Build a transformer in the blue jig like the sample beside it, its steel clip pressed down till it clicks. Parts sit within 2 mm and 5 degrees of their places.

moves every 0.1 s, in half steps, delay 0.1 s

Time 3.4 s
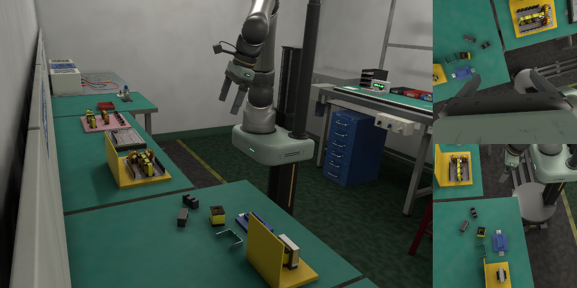C521 R510568498470596502474490596110e546489582

hold
R500502500
R501508496503498503500
R500516492504498507500
R500526485507496510500e491508476
R501536481508492514500e482512468
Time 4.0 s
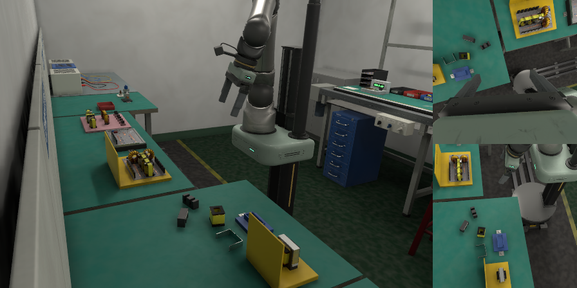C521 R510571497467594504473487595110e545490579

R500544473507490517500e478516461
R505550467508488519500e476522455
R509554460506484519500e469526451
R513554452499482517500e462528451
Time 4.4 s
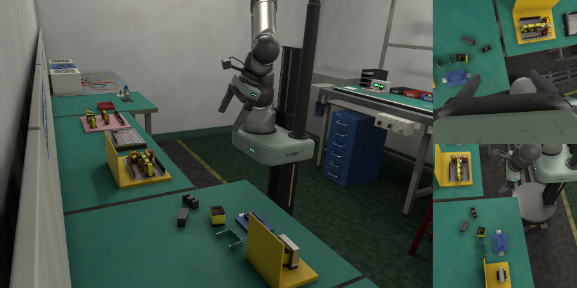C521 R510581490455589507468477592110e540495569

R517550447494482514500e457530454
R523546443490482509500e452534458
R528538439485480507500e449534463
R530528441482482503500e449534469
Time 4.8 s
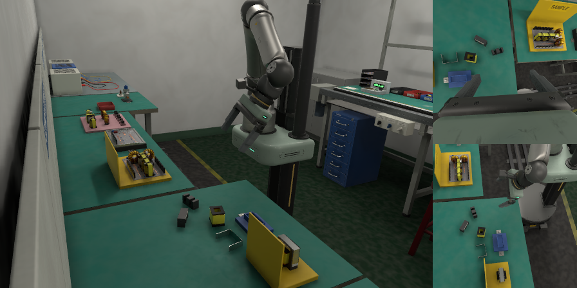C521 R515591478446584495458478588110e529502560

R533518442479484500500e449532476
R530508447478486496500e453530483
R526500455480490496500e459526489
R521496465482492495500e466522491
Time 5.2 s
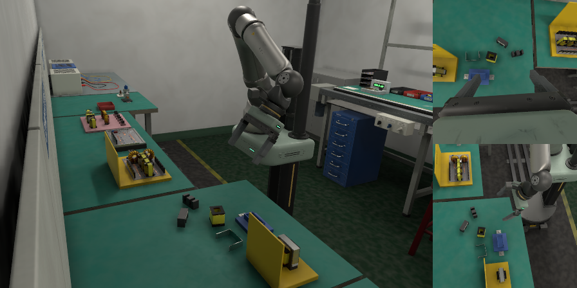C521 R522595466448582477448491585110e519509555

R515494475486494496500e474514495
R508496485491498498500e485508498
R504498493496500499500
hold
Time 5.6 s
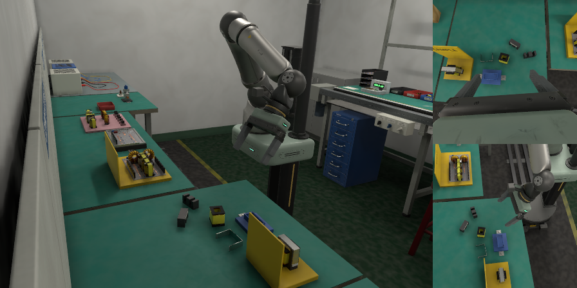C521 R524594461451581468445500584110e516511555

hold
hold
R495518489
R490536474500500500462
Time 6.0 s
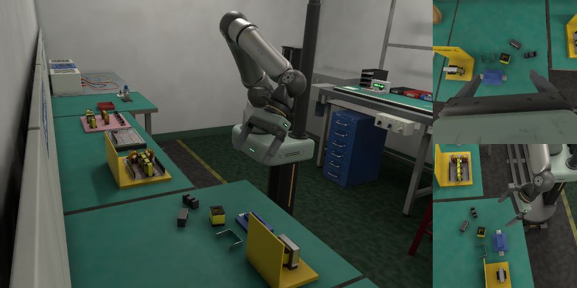C521 R524594461451581468445500584110e515512554

R483548451
R476552434501502498500
R473558423
R472562421
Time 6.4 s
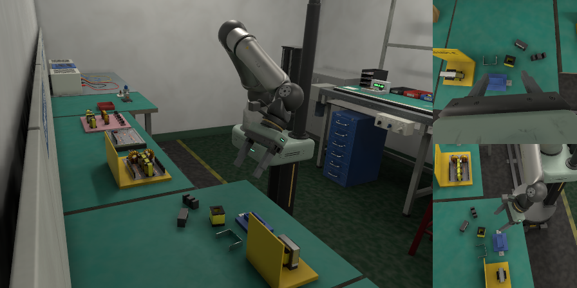C521 R520605449452582469446500584072e514524542

R472564421500502500500e501584439
R471568425
R477570436
R484568453499500498500
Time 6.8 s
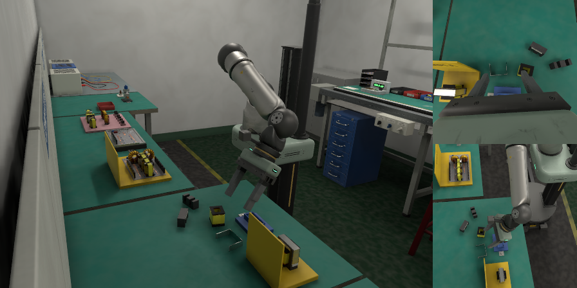C521 R514619433451582470447499585072e516542530

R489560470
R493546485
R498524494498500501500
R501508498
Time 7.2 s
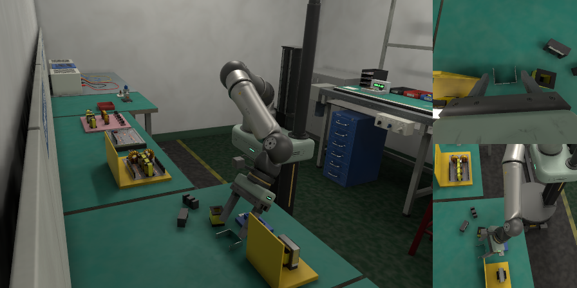C521 R512631427452583470447500585072e517550526

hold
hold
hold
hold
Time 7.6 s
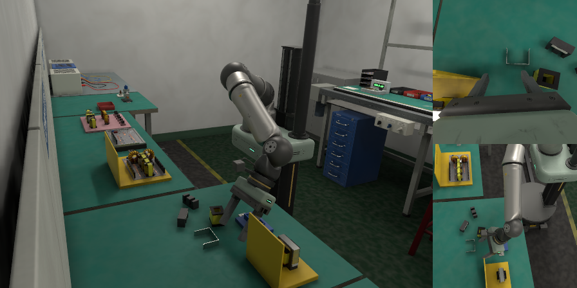C521 R512631427452582470447500585072e517550526

R496488501495510497500
R492476502489520493460
R481476506487524491460e484490511
R473482508484526490471
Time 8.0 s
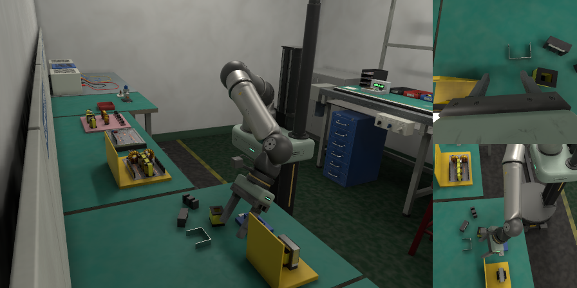C521 R511628427452583470456506590039e516548527

R480490504480534483500
R496496501474546475500
R502502499464564465500
R504502499458578456500e480500510
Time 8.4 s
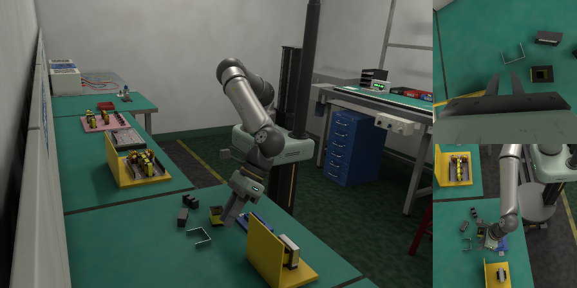C521 R508626428456585470488527595025e513547529

R506502498457584454500
R504502499460586451500
R504500499462586451500
R502500501466588450500e480500510
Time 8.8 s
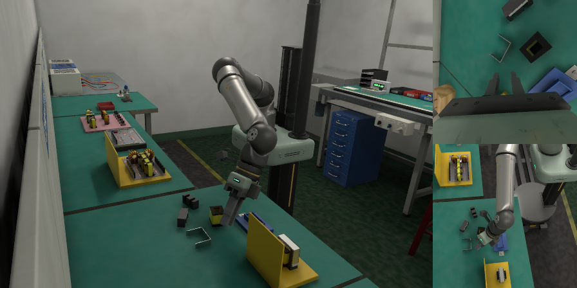C521 R509627428467589467557546568025e509546531

R504502501470590450500
R504502499472590450500
R504500499474590449500e482502510
R502500499478590448500
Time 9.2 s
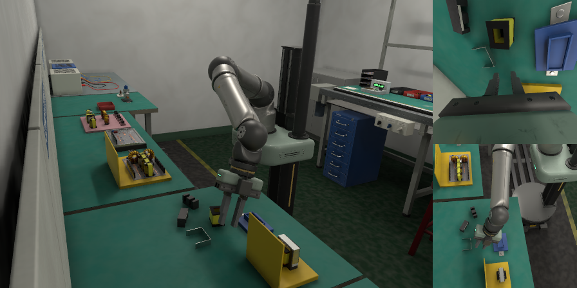C521 R510627428478591466597525504025e505546533

R504502499482592447500
R506500498484592448500
R504500501488592447500
R504500501492592446500e486504508
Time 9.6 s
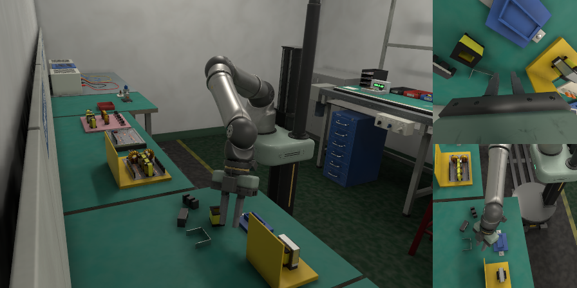C521 R510627428491593464578484439025e503546534

R504500501495592447500
R504500499499592448500
R504500499501592448500
R504500499505592446500e490506507
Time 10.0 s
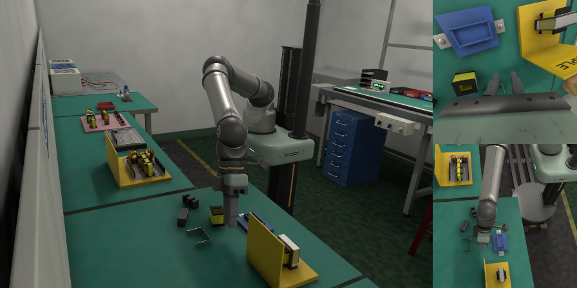C521 R511627427503593464509464407025e502546535

R502500501507592446500
R504500501509588447500
R504498499511576455500
R500500500511560466500
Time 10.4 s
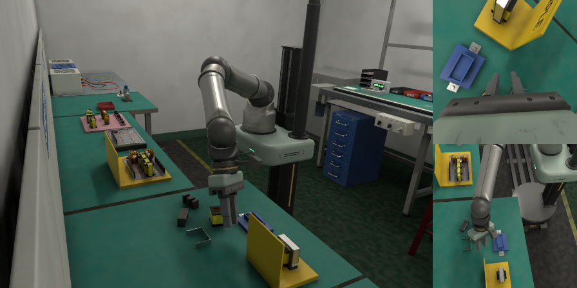C521 R512627428515592463437480425025e501547536

R489508503508542477500
R477514507506530486500e485512507
R477522507505526490500
R487524504505522490500
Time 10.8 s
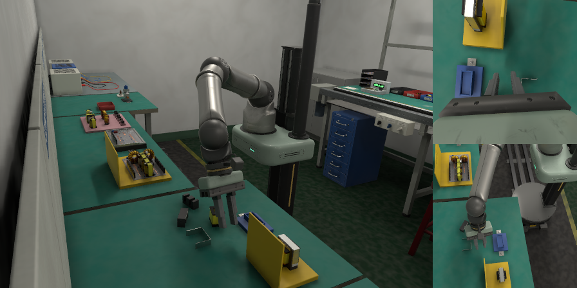C521 R509629428519591463415496447025e499549537

R496514501503514495500
hold
R500500500500500500500
hold
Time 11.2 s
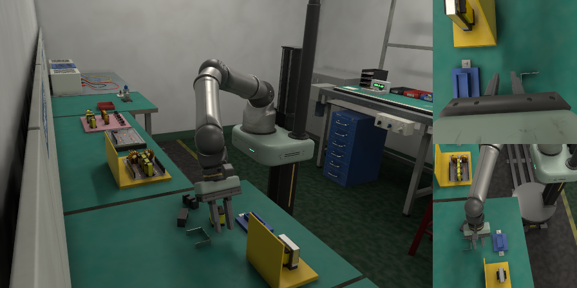C521 R508632429518591463411500455025e499549536

R498496501500500500519
R497482505498498499500
R493468512497494497500
R483458532495492497500
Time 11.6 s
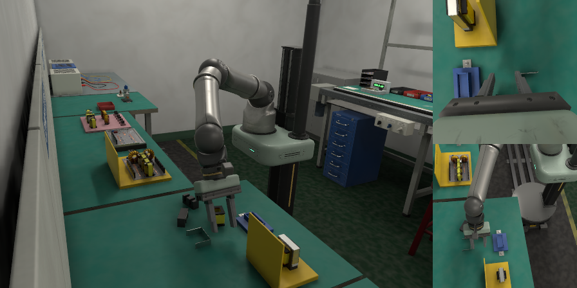C521 R507629429520590462411500454044e497547538

R473458550495492497500
R461464566494490495500
R456476576494490495500e442472578
R453486581494490495500e443480580
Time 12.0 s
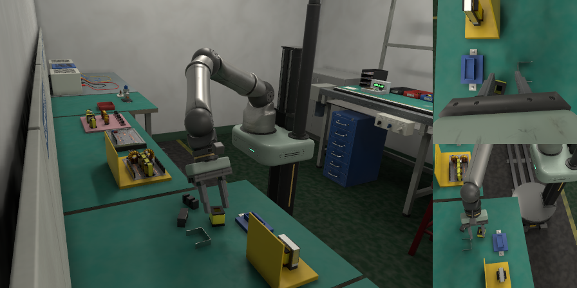C521 R501621441525588460415500448044e487539553

R455494580494490495500e448486578
R455504580494490495500e450496578
R457512578494490495500e452506575
R462522568494492495500e457516565
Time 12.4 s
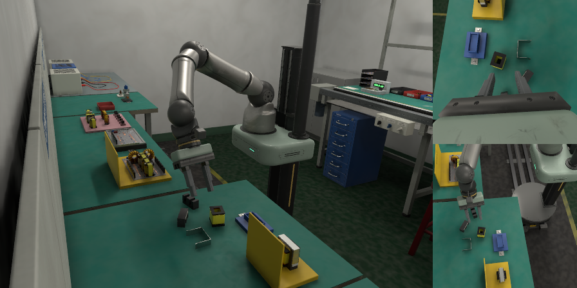C521 R491620459530586458419500442044e476537570

R468530553494492495500e462526553
R479534535497492497500
R491532517497494497500
R498520507
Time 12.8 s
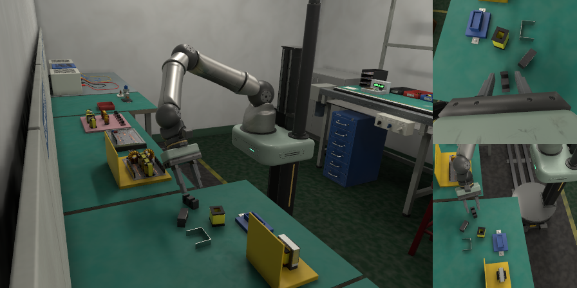C521 R485627469535583457422500437044e470543578

R499508502
hold
R500500500
R500502500
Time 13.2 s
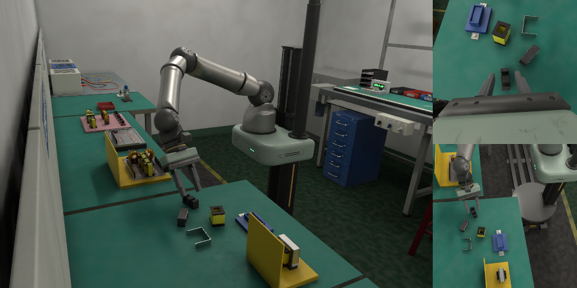C521 R485629470536583457423500437044e469544578

R500512500500498500500
R500524500
R500528500
R501524502
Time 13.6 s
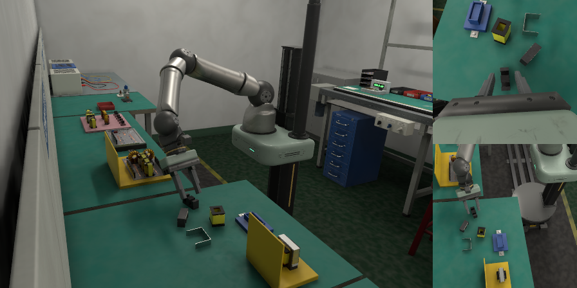C521 R485632470536583457423500436044e469546577

R500518500
R500512500
hold
hold
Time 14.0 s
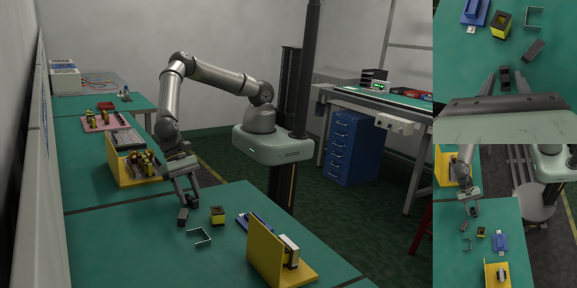C521 R485635470536583457423500436044e468547577

R500500500500500500460
R500500500500500500460
R500500500500500500460
hold
R500500500500500500471
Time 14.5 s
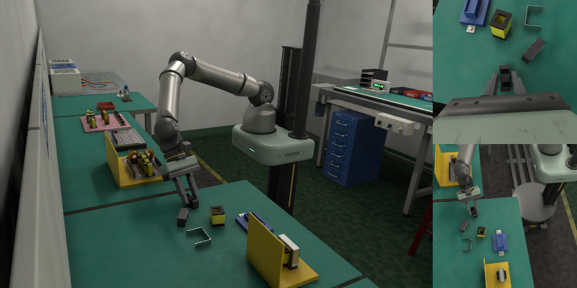C521 R485635470536583457423500436020e468547577

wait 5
R503478497500502500500
R512456492500506500500e511470503
R535444479500510500500e524456491
R556446464500512500500e536448475
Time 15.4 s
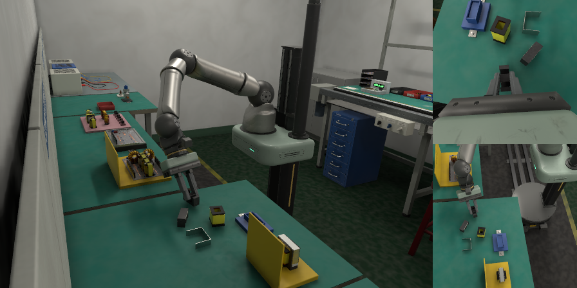C521 R487629469535583456421500438020e471542576

R576452454500512500500e547448461
R585462449500512500500e553454453
R588474446500512500500e557460445
R590482446500512500500e562464442
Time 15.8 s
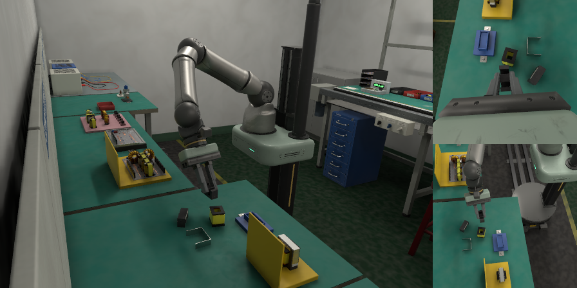C521 R503620458531583453416500446020e482531566

R592492445500514500500e567472438
R588504446498514501500
R576518454498510501500
R558530464500508500500e559496447
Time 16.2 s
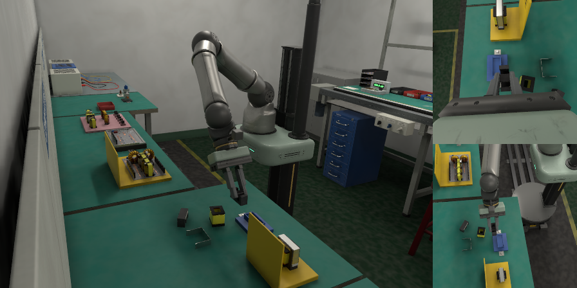C521 R523620447526583450411500454020e497527553

R534538480e544502460
R512534492e522506477
R500520500e507504489
R500506500
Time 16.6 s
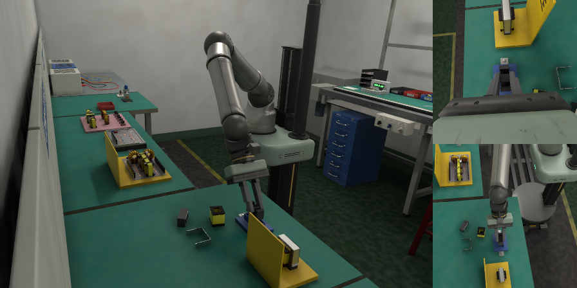C521 R529627443525583450410500457020e503528546

hold
hold
R501502502
R501504502
R500506500
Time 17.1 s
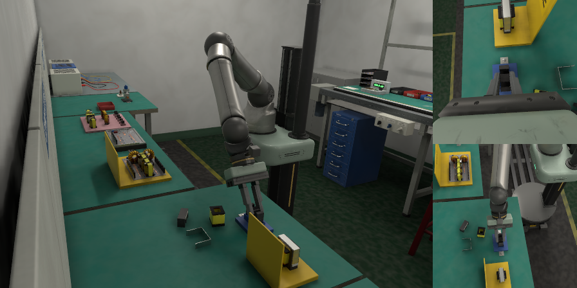C521 R529628443525583450410500457020e503528546

R500508500
R500510500
R500510500
hold
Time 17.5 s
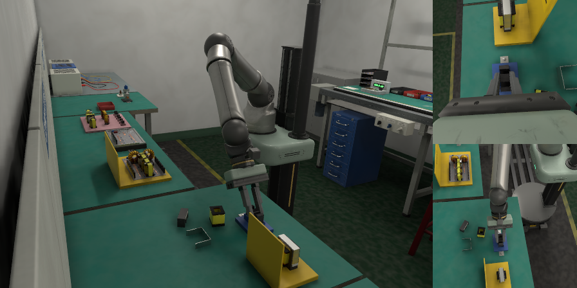C521 R529630443525583450410500457020e503529545

hold
R500502500500500500514
hold
hold
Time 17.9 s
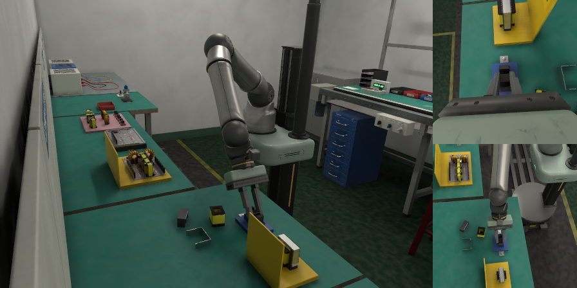C521 R529630443524583449410500457034e503529545

hold
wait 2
R500482500
R496466501500502500525
R478460502498506501500
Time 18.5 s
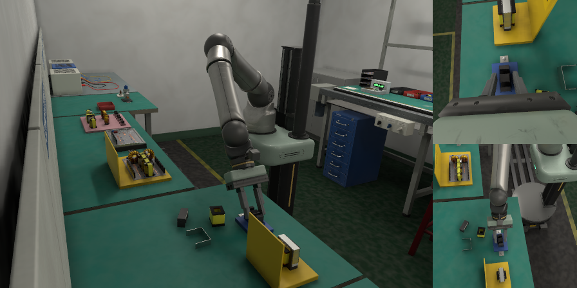C521 R529628443524583449410500457035e503527547

R456464505498510501500
R431476508499514498500
R419488510499518498500
R421500509500520500500
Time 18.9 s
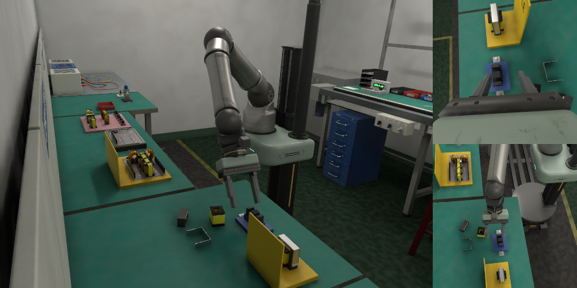C521 R518621444520582447406500465059e500524552

R435506507500520500500
R451514504498516501500
R463516503498512501500
R482512503
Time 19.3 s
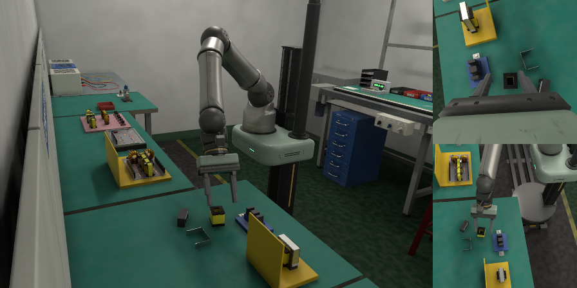C521 R505623446513582444403500478059e499524553

R496504499500502500500
hold
R500500500
R501502502
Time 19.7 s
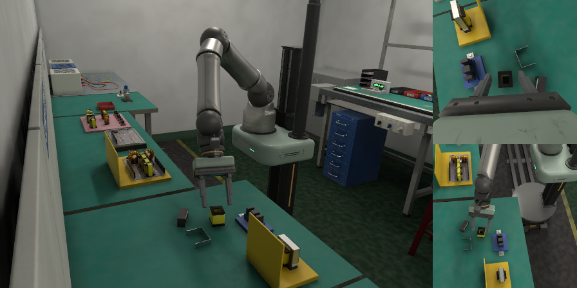C521 R504624446512582444402500479059e499524553

R500516500
R499530498501502502500
R500530500
R502520499500500500500
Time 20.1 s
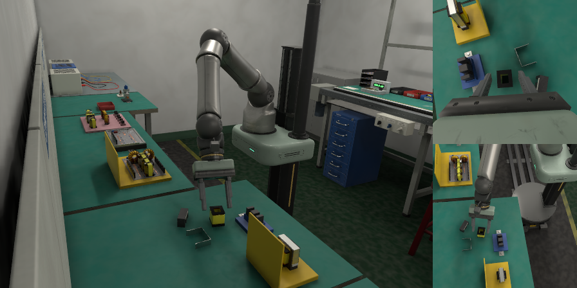C521 R504628446511582444402500480059e499526551

hold
R500502500
hold
R500500500500500500460
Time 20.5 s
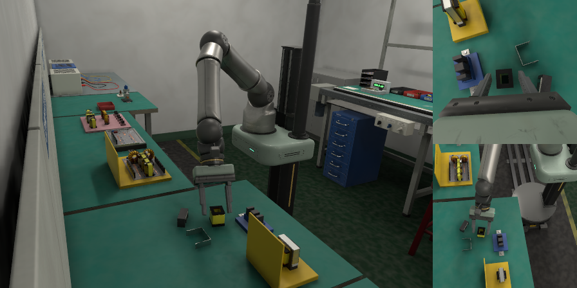C521 R504630446511582444402500480059e499527550

R500500500500500500460
R500500500500500500460
R500500500500500500465
hold
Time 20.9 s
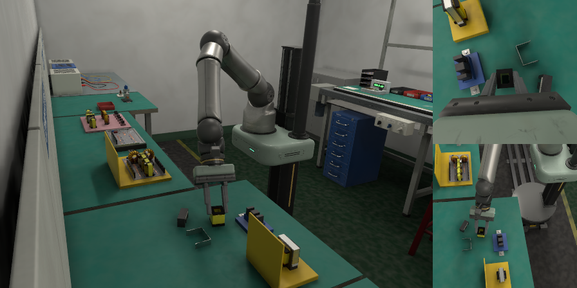C521 R504630446511582444402500480035e499527550

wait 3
R502480499500492506500
R508460498497484511500
R524448497496476516500
R540450494498472520500
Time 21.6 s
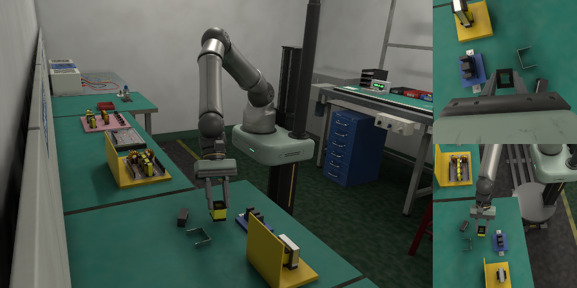C521 R506623445511582444405492469035e501523552

R552456491497474518500
R552468491496476516500
R530486495497470526500
R510496499499456538500
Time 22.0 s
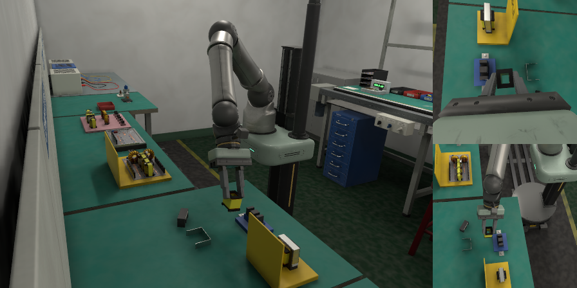C521 R515616444510583444416476451035e508518552

R498500501499440552500
R494500502501426565500e513496494
R497500503504420568500
R496500501507418567500
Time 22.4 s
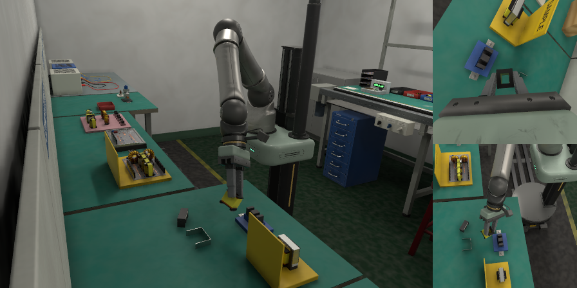C521 R515616444500585448470450419035e511517551

R496500501511418566500
R496500501513418565500
R496500501515418564500
R496500501519416563500e502508491
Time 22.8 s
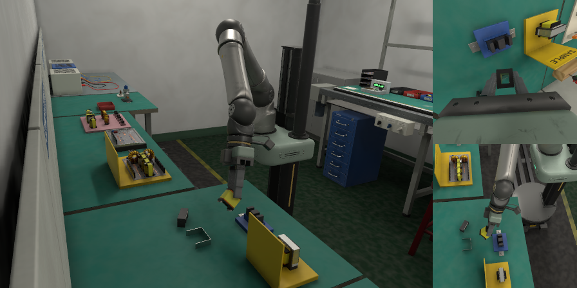C521 R514617444488587453547463420035e513518549

R497500503522416560500
R495500504526418559500
R497498503528416558500
R496500501532416557500
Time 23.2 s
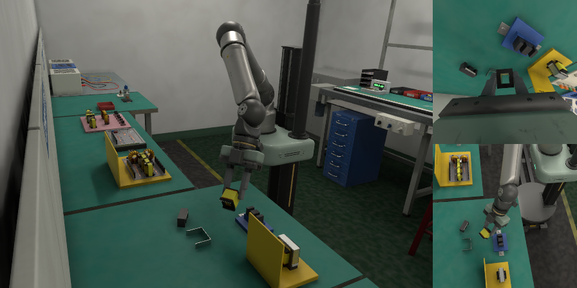C521 R513617445477588458593508465035e513520547

R496500501536416556500e500516485
R498500501537416554500
R495498504540416551500
R497498503544416549500
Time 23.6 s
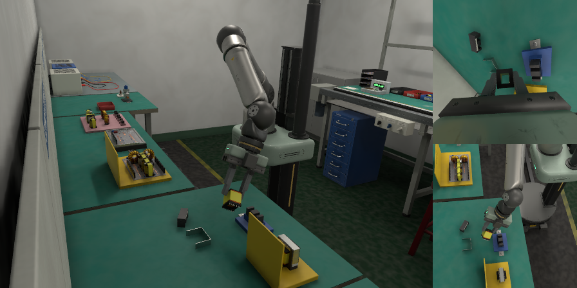C521 R512617445465587465583546532035e514523544

R496498501546416549500
R496498501548418548500
R497498503551420545500e507516483
R499500502552422543500
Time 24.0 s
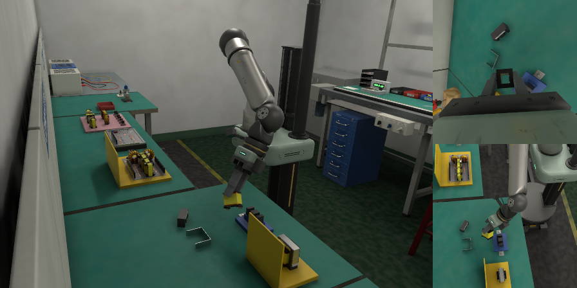C521 R511616446454584471526543586035e516526540

R499500502548432536500
R501498502539448526500
R516494497525464515500
R538490495516474510500
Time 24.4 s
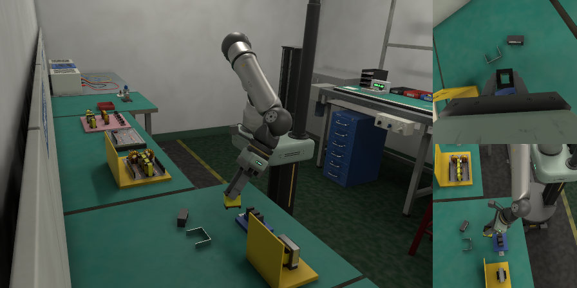C521 R512616446448582476481517597035e518528537

R554488492515474508500
R556492492517472509500
R552502491517476507500
R544512493512480505500
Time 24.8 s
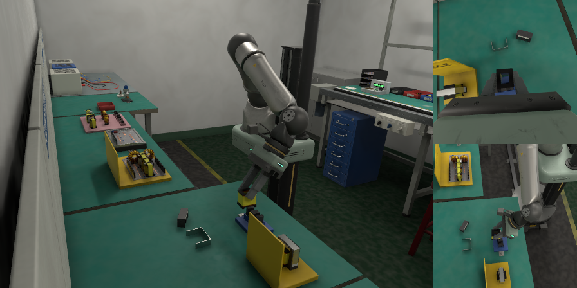C521 R524615444448582476462503593035e524528534

R526520496507488502500
R510522499e499516490
R502514499
hold
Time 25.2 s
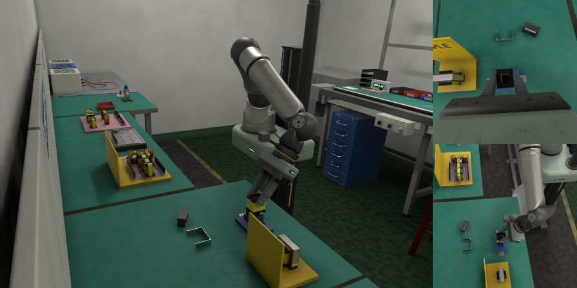C521 R528619444448582476457500590035e525531532

R500498500
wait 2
R500502500
R498504501501500502500
R498506501
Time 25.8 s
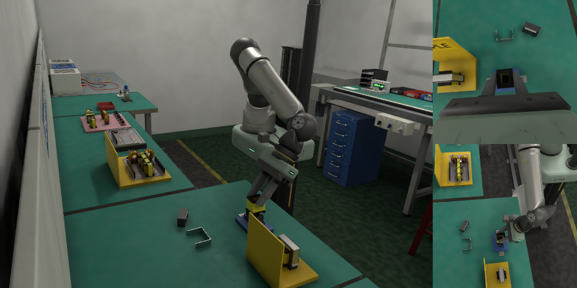C521 R527619444448582476457500590035e525531532

R500508500
R500512500
R502514499
R502516499
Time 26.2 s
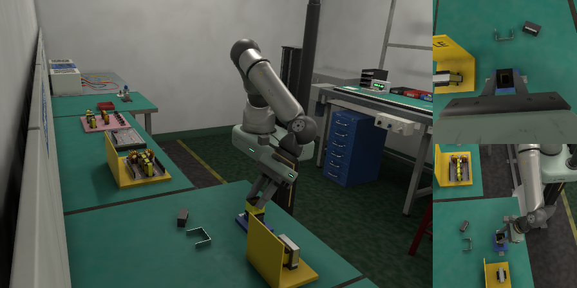C521 R527621444448582476457499590035e525533531

R500514500
R501512502
R501508502
R500504500
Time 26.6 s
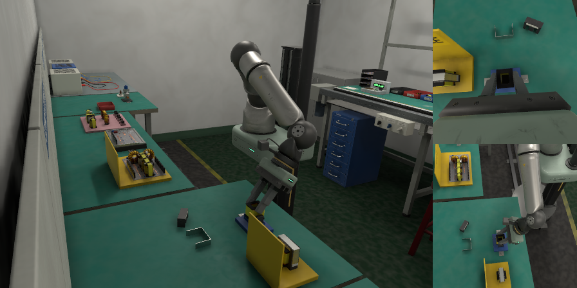C521 R527624444448582476457499590035e525534530

hold
hold
R500502500498500501514
hold
hold
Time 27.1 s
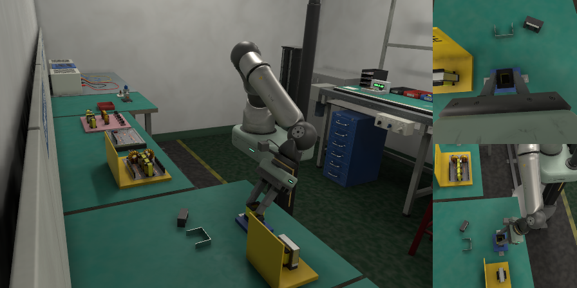C521 R527625444447581475457500590049e525534530

hold
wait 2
R500480500500500500530
R494462500500502500500
R468460503500508500500
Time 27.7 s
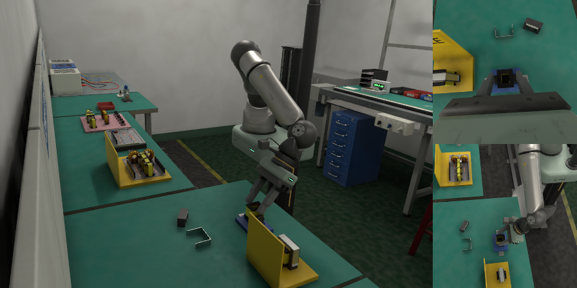C521 R527620444447581475458500591078e525532532

R437470506502514499500
R414484507500520500500e467502510
R407496509500526500500e464512507
R403506510500528500500e468518503
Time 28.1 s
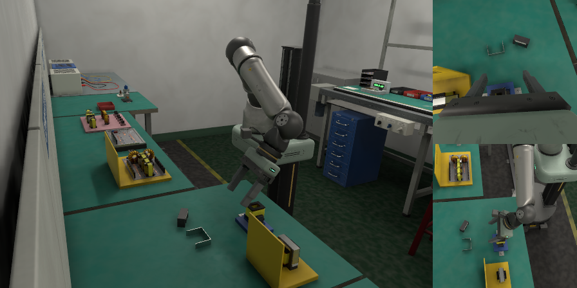C521 R510617445444582484472500596079e519532534

R403512510500528500500e470524498
R405518510500526500500
R407526511500526500500
R419530510500528500500
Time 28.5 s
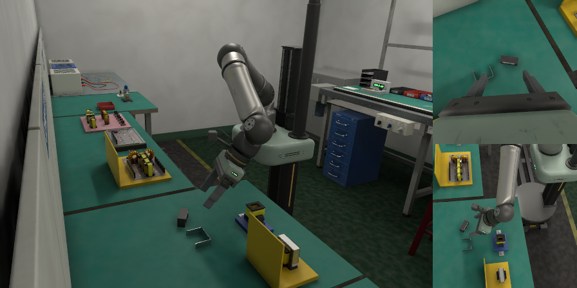C521 R489620448443582495492500600079e513538533

R433532507501528502500
R456534505499522502500
R475532506498516501500
R490518503500510500500
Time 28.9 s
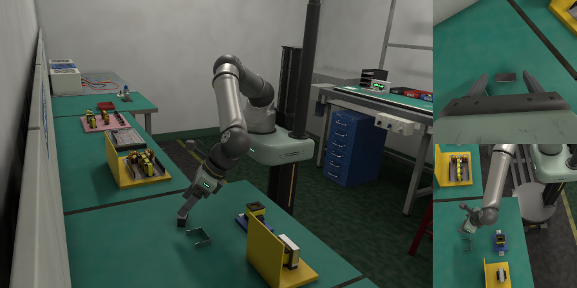C521 R479628449442582505509500600079e511546530

R498506501
hold
R500500500
R500502500
R500514500
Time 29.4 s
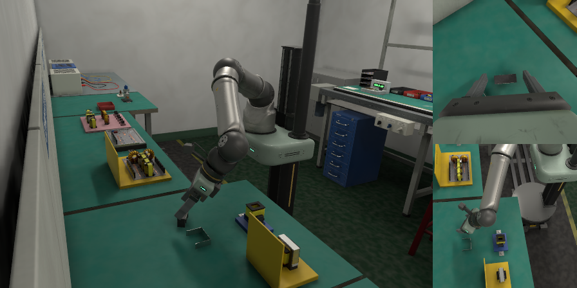C521 R478628449442581507511500599079e511547529

R500528500500498500500
R499532498
R500528500
R500520500
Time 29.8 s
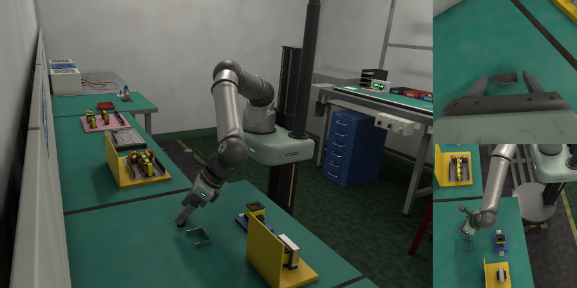C521 R478634449442581506510500599079e511550528

R502512499
hold
R500502500
R498500501500500500460
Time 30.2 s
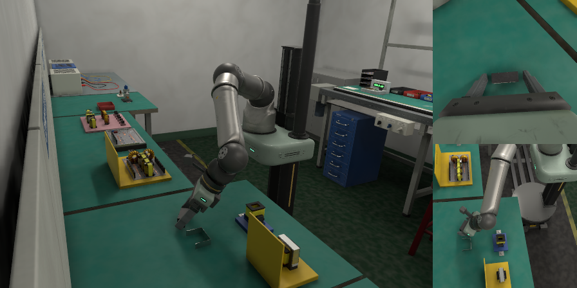C521 R478636449442581506510500599079e511551528

R500500500500500500460
R500500500500500500460
R500500500500500500490
R500500500500500500490
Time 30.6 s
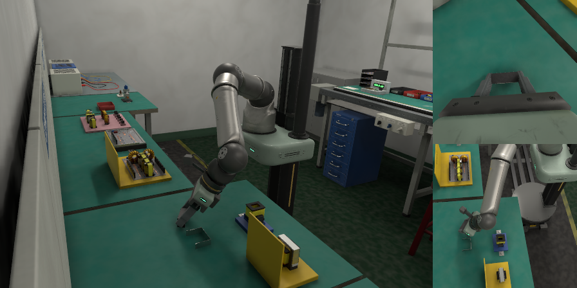C521 R478636449442581506510500599054e511551528

R500500500500500500490
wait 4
R502480499500492500500e491484511
R508456498500486500500
R528436496498480501500
R552430493500474500500
R572434491500472500500
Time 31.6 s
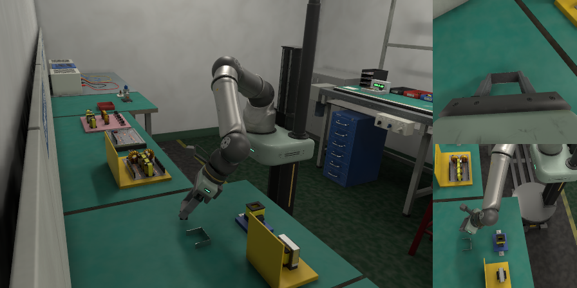C521 R483626448442581498498500600054e511540533

R587446491500474500500
R597460490500474500500e526462511
R603468490502472499500
R603478490502472499500
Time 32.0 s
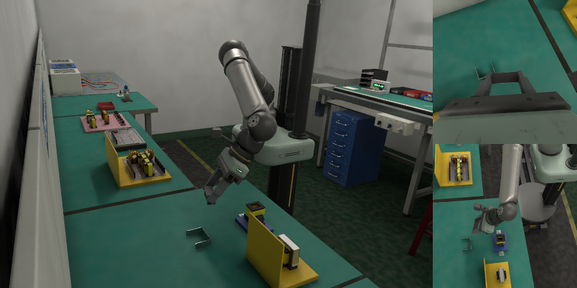C521 R502615446443581486477500597054e517531535

R603488490500474500500
R591500489500478500500
R575512492500482500500
R545524497
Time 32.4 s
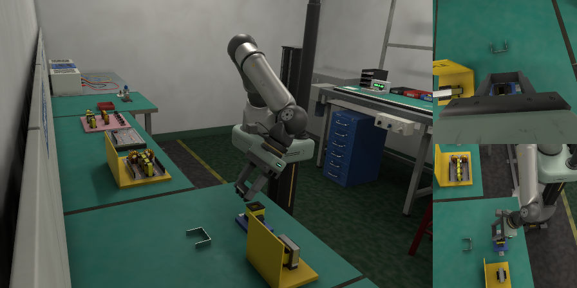C521 R523614444447581477459500591054e524529534

R520528498e501516489
R504520499
hold
hold
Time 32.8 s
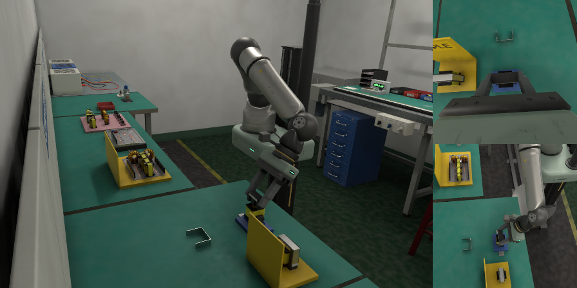C521 R527618444447581475457500590054e525531532

hold
R500502500
R501504502
R500506500
R500508500
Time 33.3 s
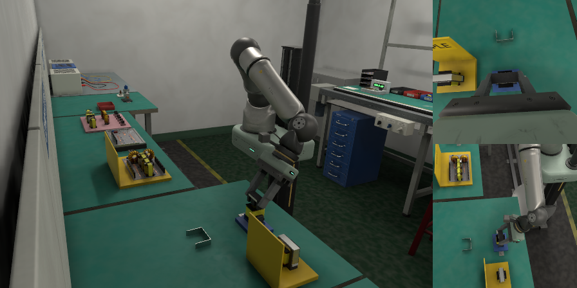C521 R527619444447581475457500590054e525531532

R500512500
R500514500500498500500
R500514500
R500514500
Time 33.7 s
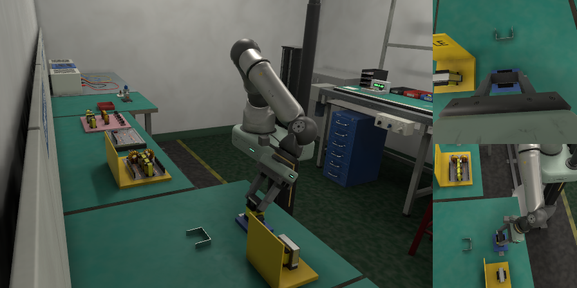C521 R528622444448581475457500590054e525532531

R500512500
R500508500
hold
hold
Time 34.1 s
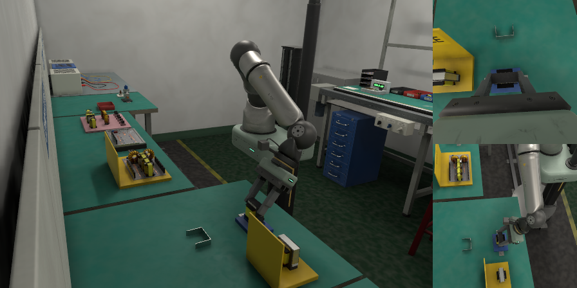C521 R527624444448581475457500590054e525533531

R500502500500500500515
hold
hold
hold
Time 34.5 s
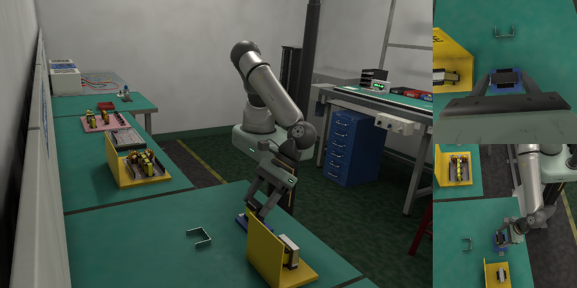C521 R527624444448581475457500590069e525533531

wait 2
R502480499
R498460499500500500512
R472458490
R443472477
R421494467
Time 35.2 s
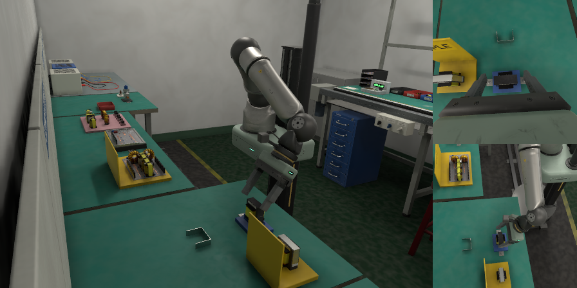C521 R524617442448581475456500590081e523531533

R413514461e464538492
R411528460499500498500
R414534463
R426540468
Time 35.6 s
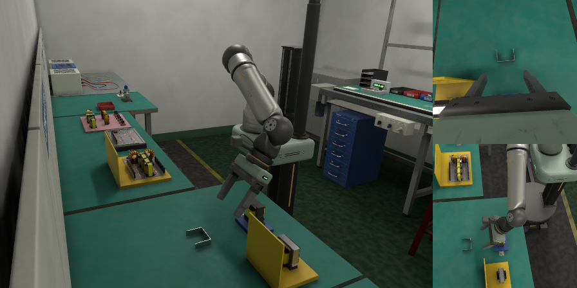C521 R505620434448582475457500590081e516541530

R439544472
R459542483
R478536490
R493522496
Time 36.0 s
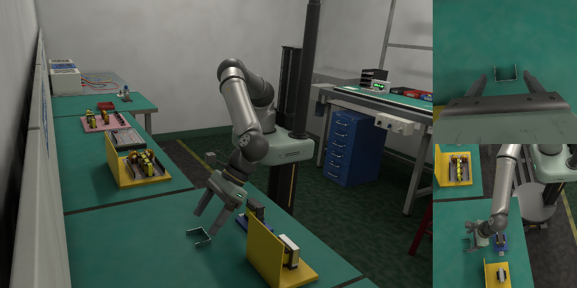C521 R493630429448582475457500590081e514550527

hold
hold
hold
R500514500
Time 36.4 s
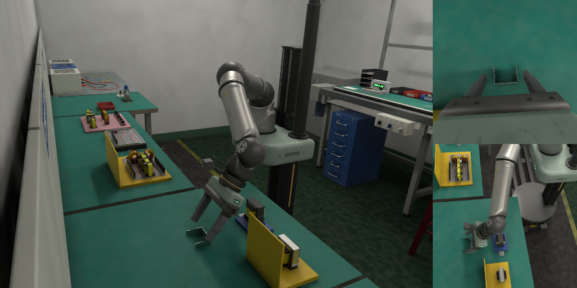C521 R493631429448582475457500590081e514550527

R501528502502500499500
R501528502
R498518501
R498508501
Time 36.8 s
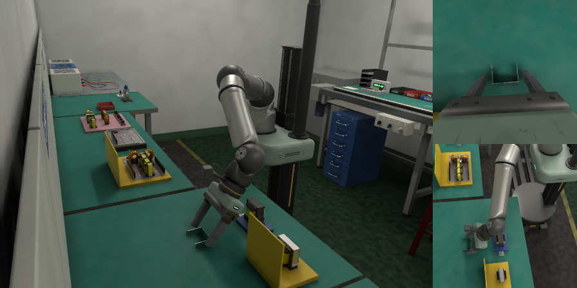C521 R492636429448582476457500590081e514553526

R500504500
hold
R500500500500500500460
R500500500500500500460
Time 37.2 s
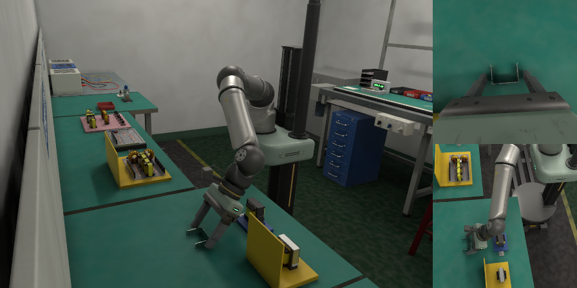C521 R492637429448582476457500590063e514553526

R500500500500500500460
R500500500500500500490
R500500500500500500490
R500500500500500500490
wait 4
R502480501496504499500e493490506
R505458503493512496500
R514440506490518495500
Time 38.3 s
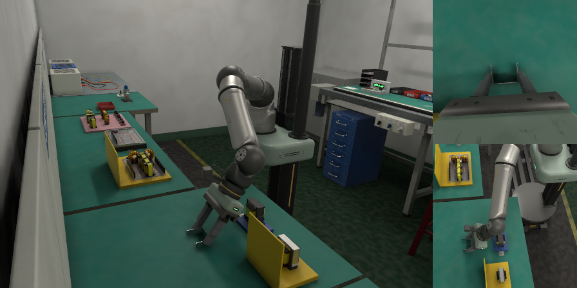C521 R493634429448582475459502591057e513551527

R528436510488520493500
R541438517486522494500
R546446522486522494500
R552456522490518495500
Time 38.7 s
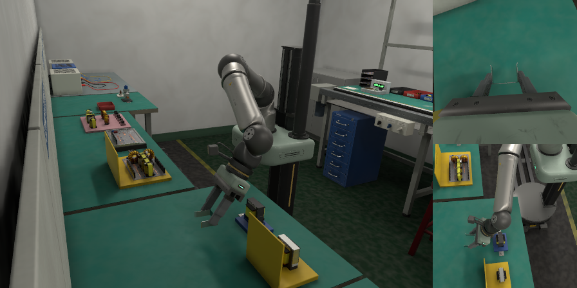C521 R499621432448582475474513596057e516540531

R548466519490518495500
R528482510479530494500e511480507
R507494504467546493500e507492502
R498498501453562489500
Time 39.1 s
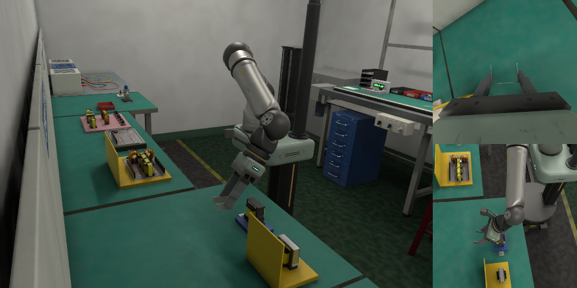C521 R508615435447581474494527596057e519534532

R498498499442576486500
R498498499435580484500
R495498497430580483500
R498496499428578482500
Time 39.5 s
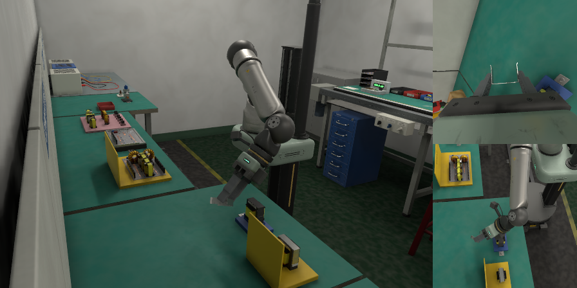C521 R507614435440574471546562563057e524532532

R498498499427574480500e514496498
R498496499425572481500
R498496499423572479500
R500496500420570478500e513500496
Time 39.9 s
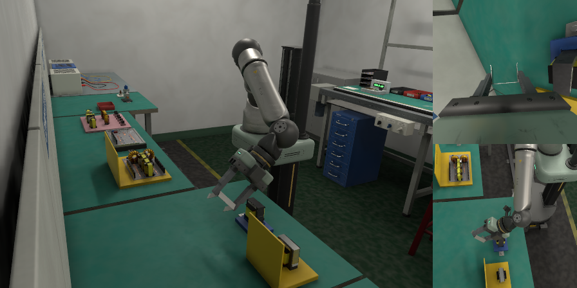C521 R506614435432566467572568490057e528531531

R498498499420564478500
R498498499432554481500
R502496501445542485500
R517490509466526489500
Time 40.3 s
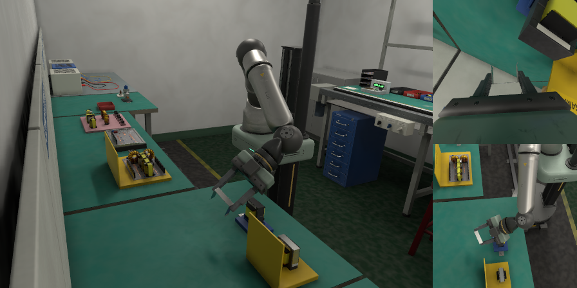C521 R506613434427558465561535429057e530532530

R536484516479514492500
R550480520483514493500
R553482524483516491500
R557486525480516489500e517482509
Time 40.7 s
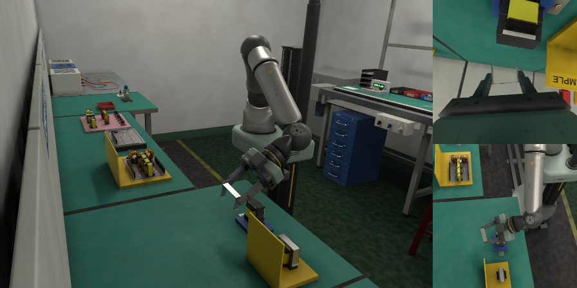C521 R514610438426557465553517417057e535527532

R557490525481514491500e516486506
R552500522485512492500
R548510519488510493500
R529518512
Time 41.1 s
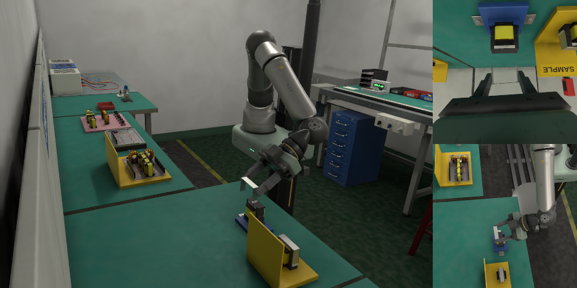C521 R526608443426557464545502410057e539525533

R510524505
hold
R502506499500500500500
hold
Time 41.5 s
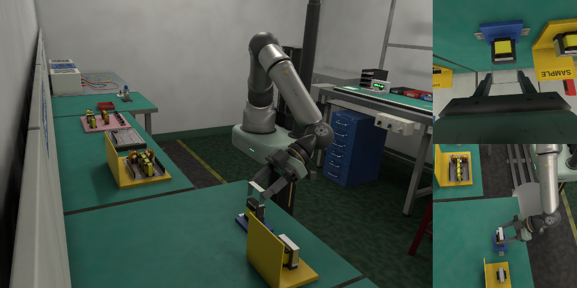C521 R529612444426557465543500410057e540526531

hold
R498502499
R498506499
R498510499
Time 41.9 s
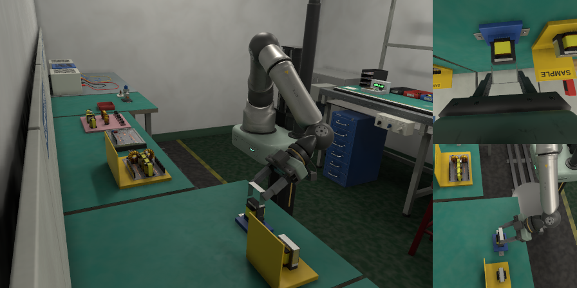C521 R529613444426557465543500410057e540527531

R499512498
R500518500
R500524500
R500528500
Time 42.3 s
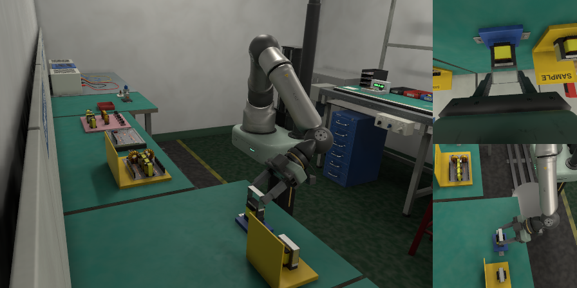C521 R529617444426557465543500410057e540529530

R500526500
R500524500
R500522500
R500518500
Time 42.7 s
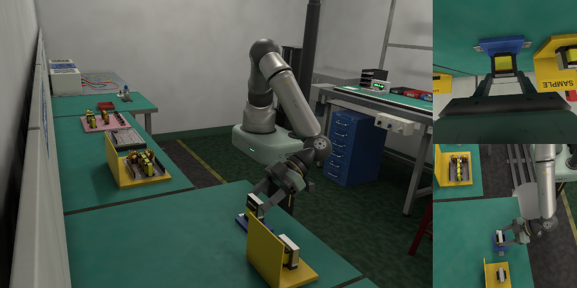C521 R528622444426557465543500410057e540532528

R501514502
R500512500499500498500
R498514499501500498500
R498520499503500497500
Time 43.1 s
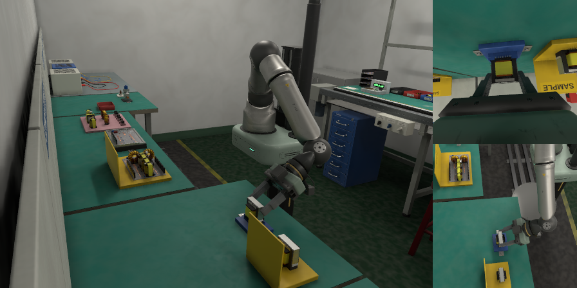C521 R529623444426557464543499410057e540533527

R498524499503500495500
R496524499
R495526497
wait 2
R496520499
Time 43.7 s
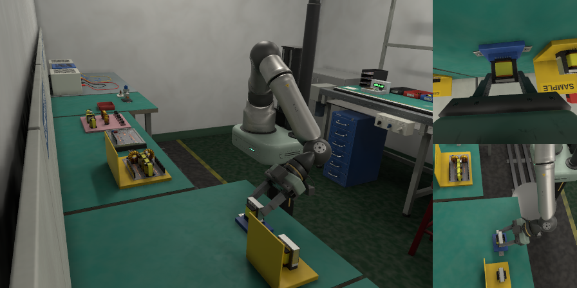C521 R529624444426557464543499410057e540533527

R498514499501500498500
R498506499502500499500
R498500501
R498496501500500500500
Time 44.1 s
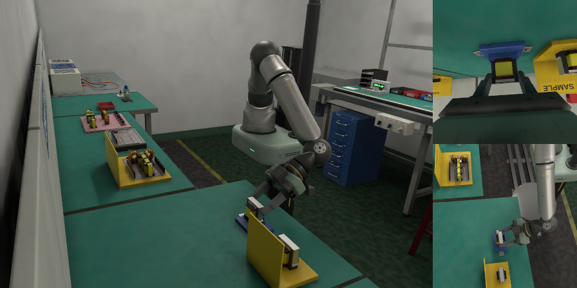C521 R529624444426557464543500410057e540533527

R500492500
hold
R499494498
hold
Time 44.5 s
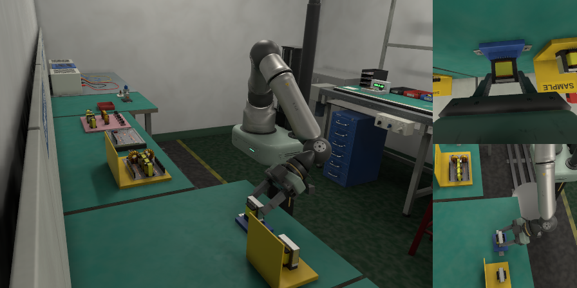C521 R529623444426558465543500410057e540532528

hold
R500500500
R500504500
R500506500
R500506500
hold
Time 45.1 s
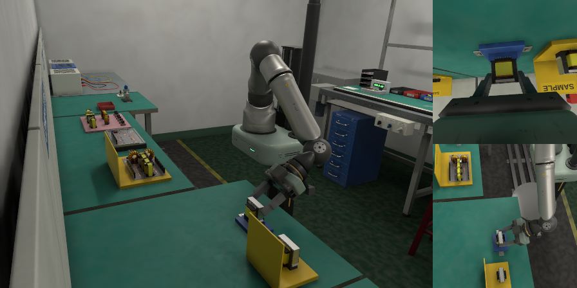C521 R529624444426557465543500410057e541533527

hold
R498502501500500500514
hold
hold
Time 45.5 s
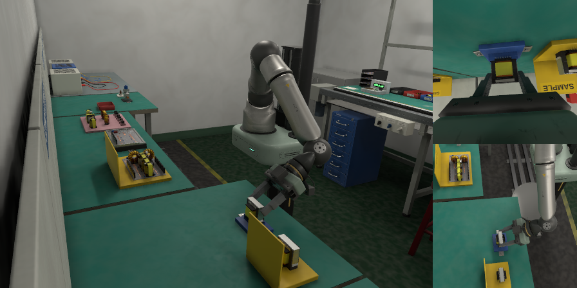C521 R529624444426557464543499410071e541533527

hold
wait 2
R514490506e499496502
R531476514500500500529
R546462520
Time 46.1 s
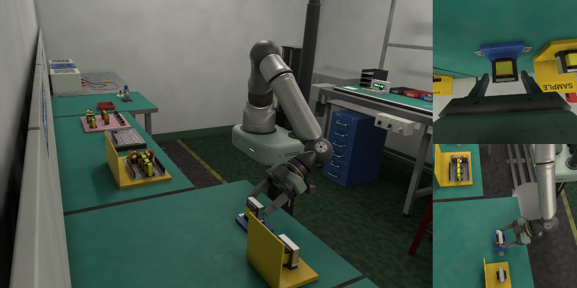C521 R532622446426557464543499410083e541531528

R554452526
R556448527
R554448526
R546456520
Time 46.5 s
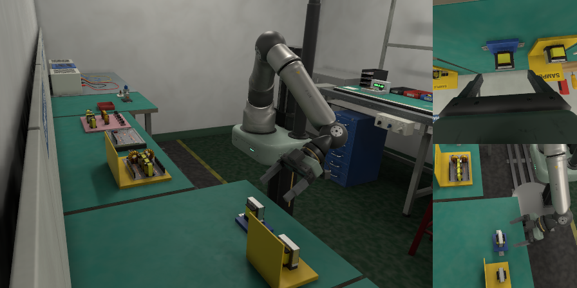C521 R544611451426557464543499410100e546524533

R532466516
R517482507
R505494503
R500500500
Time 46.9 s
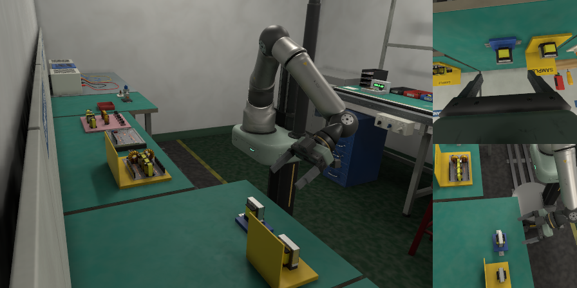C521 R548606453426557464543499410100e548521535

hold
hold
hold
hold
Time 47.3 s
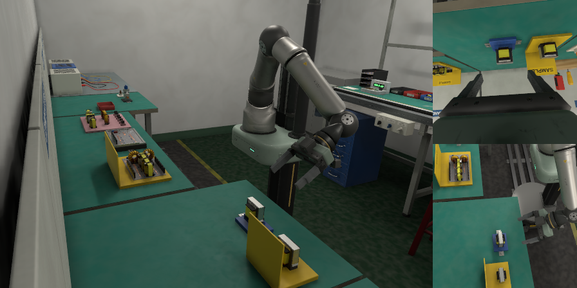C521 R548606453426557464543499410100e548521535

hold
hold
hold
hold
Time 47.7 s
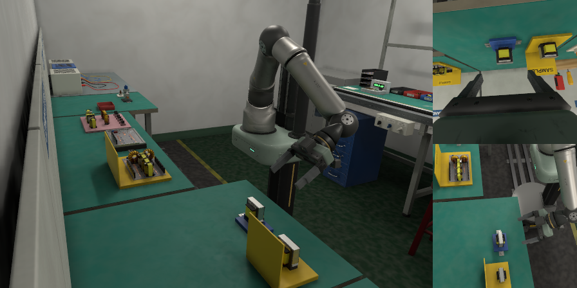C521 R548606453426557464543499410100e548521535

done
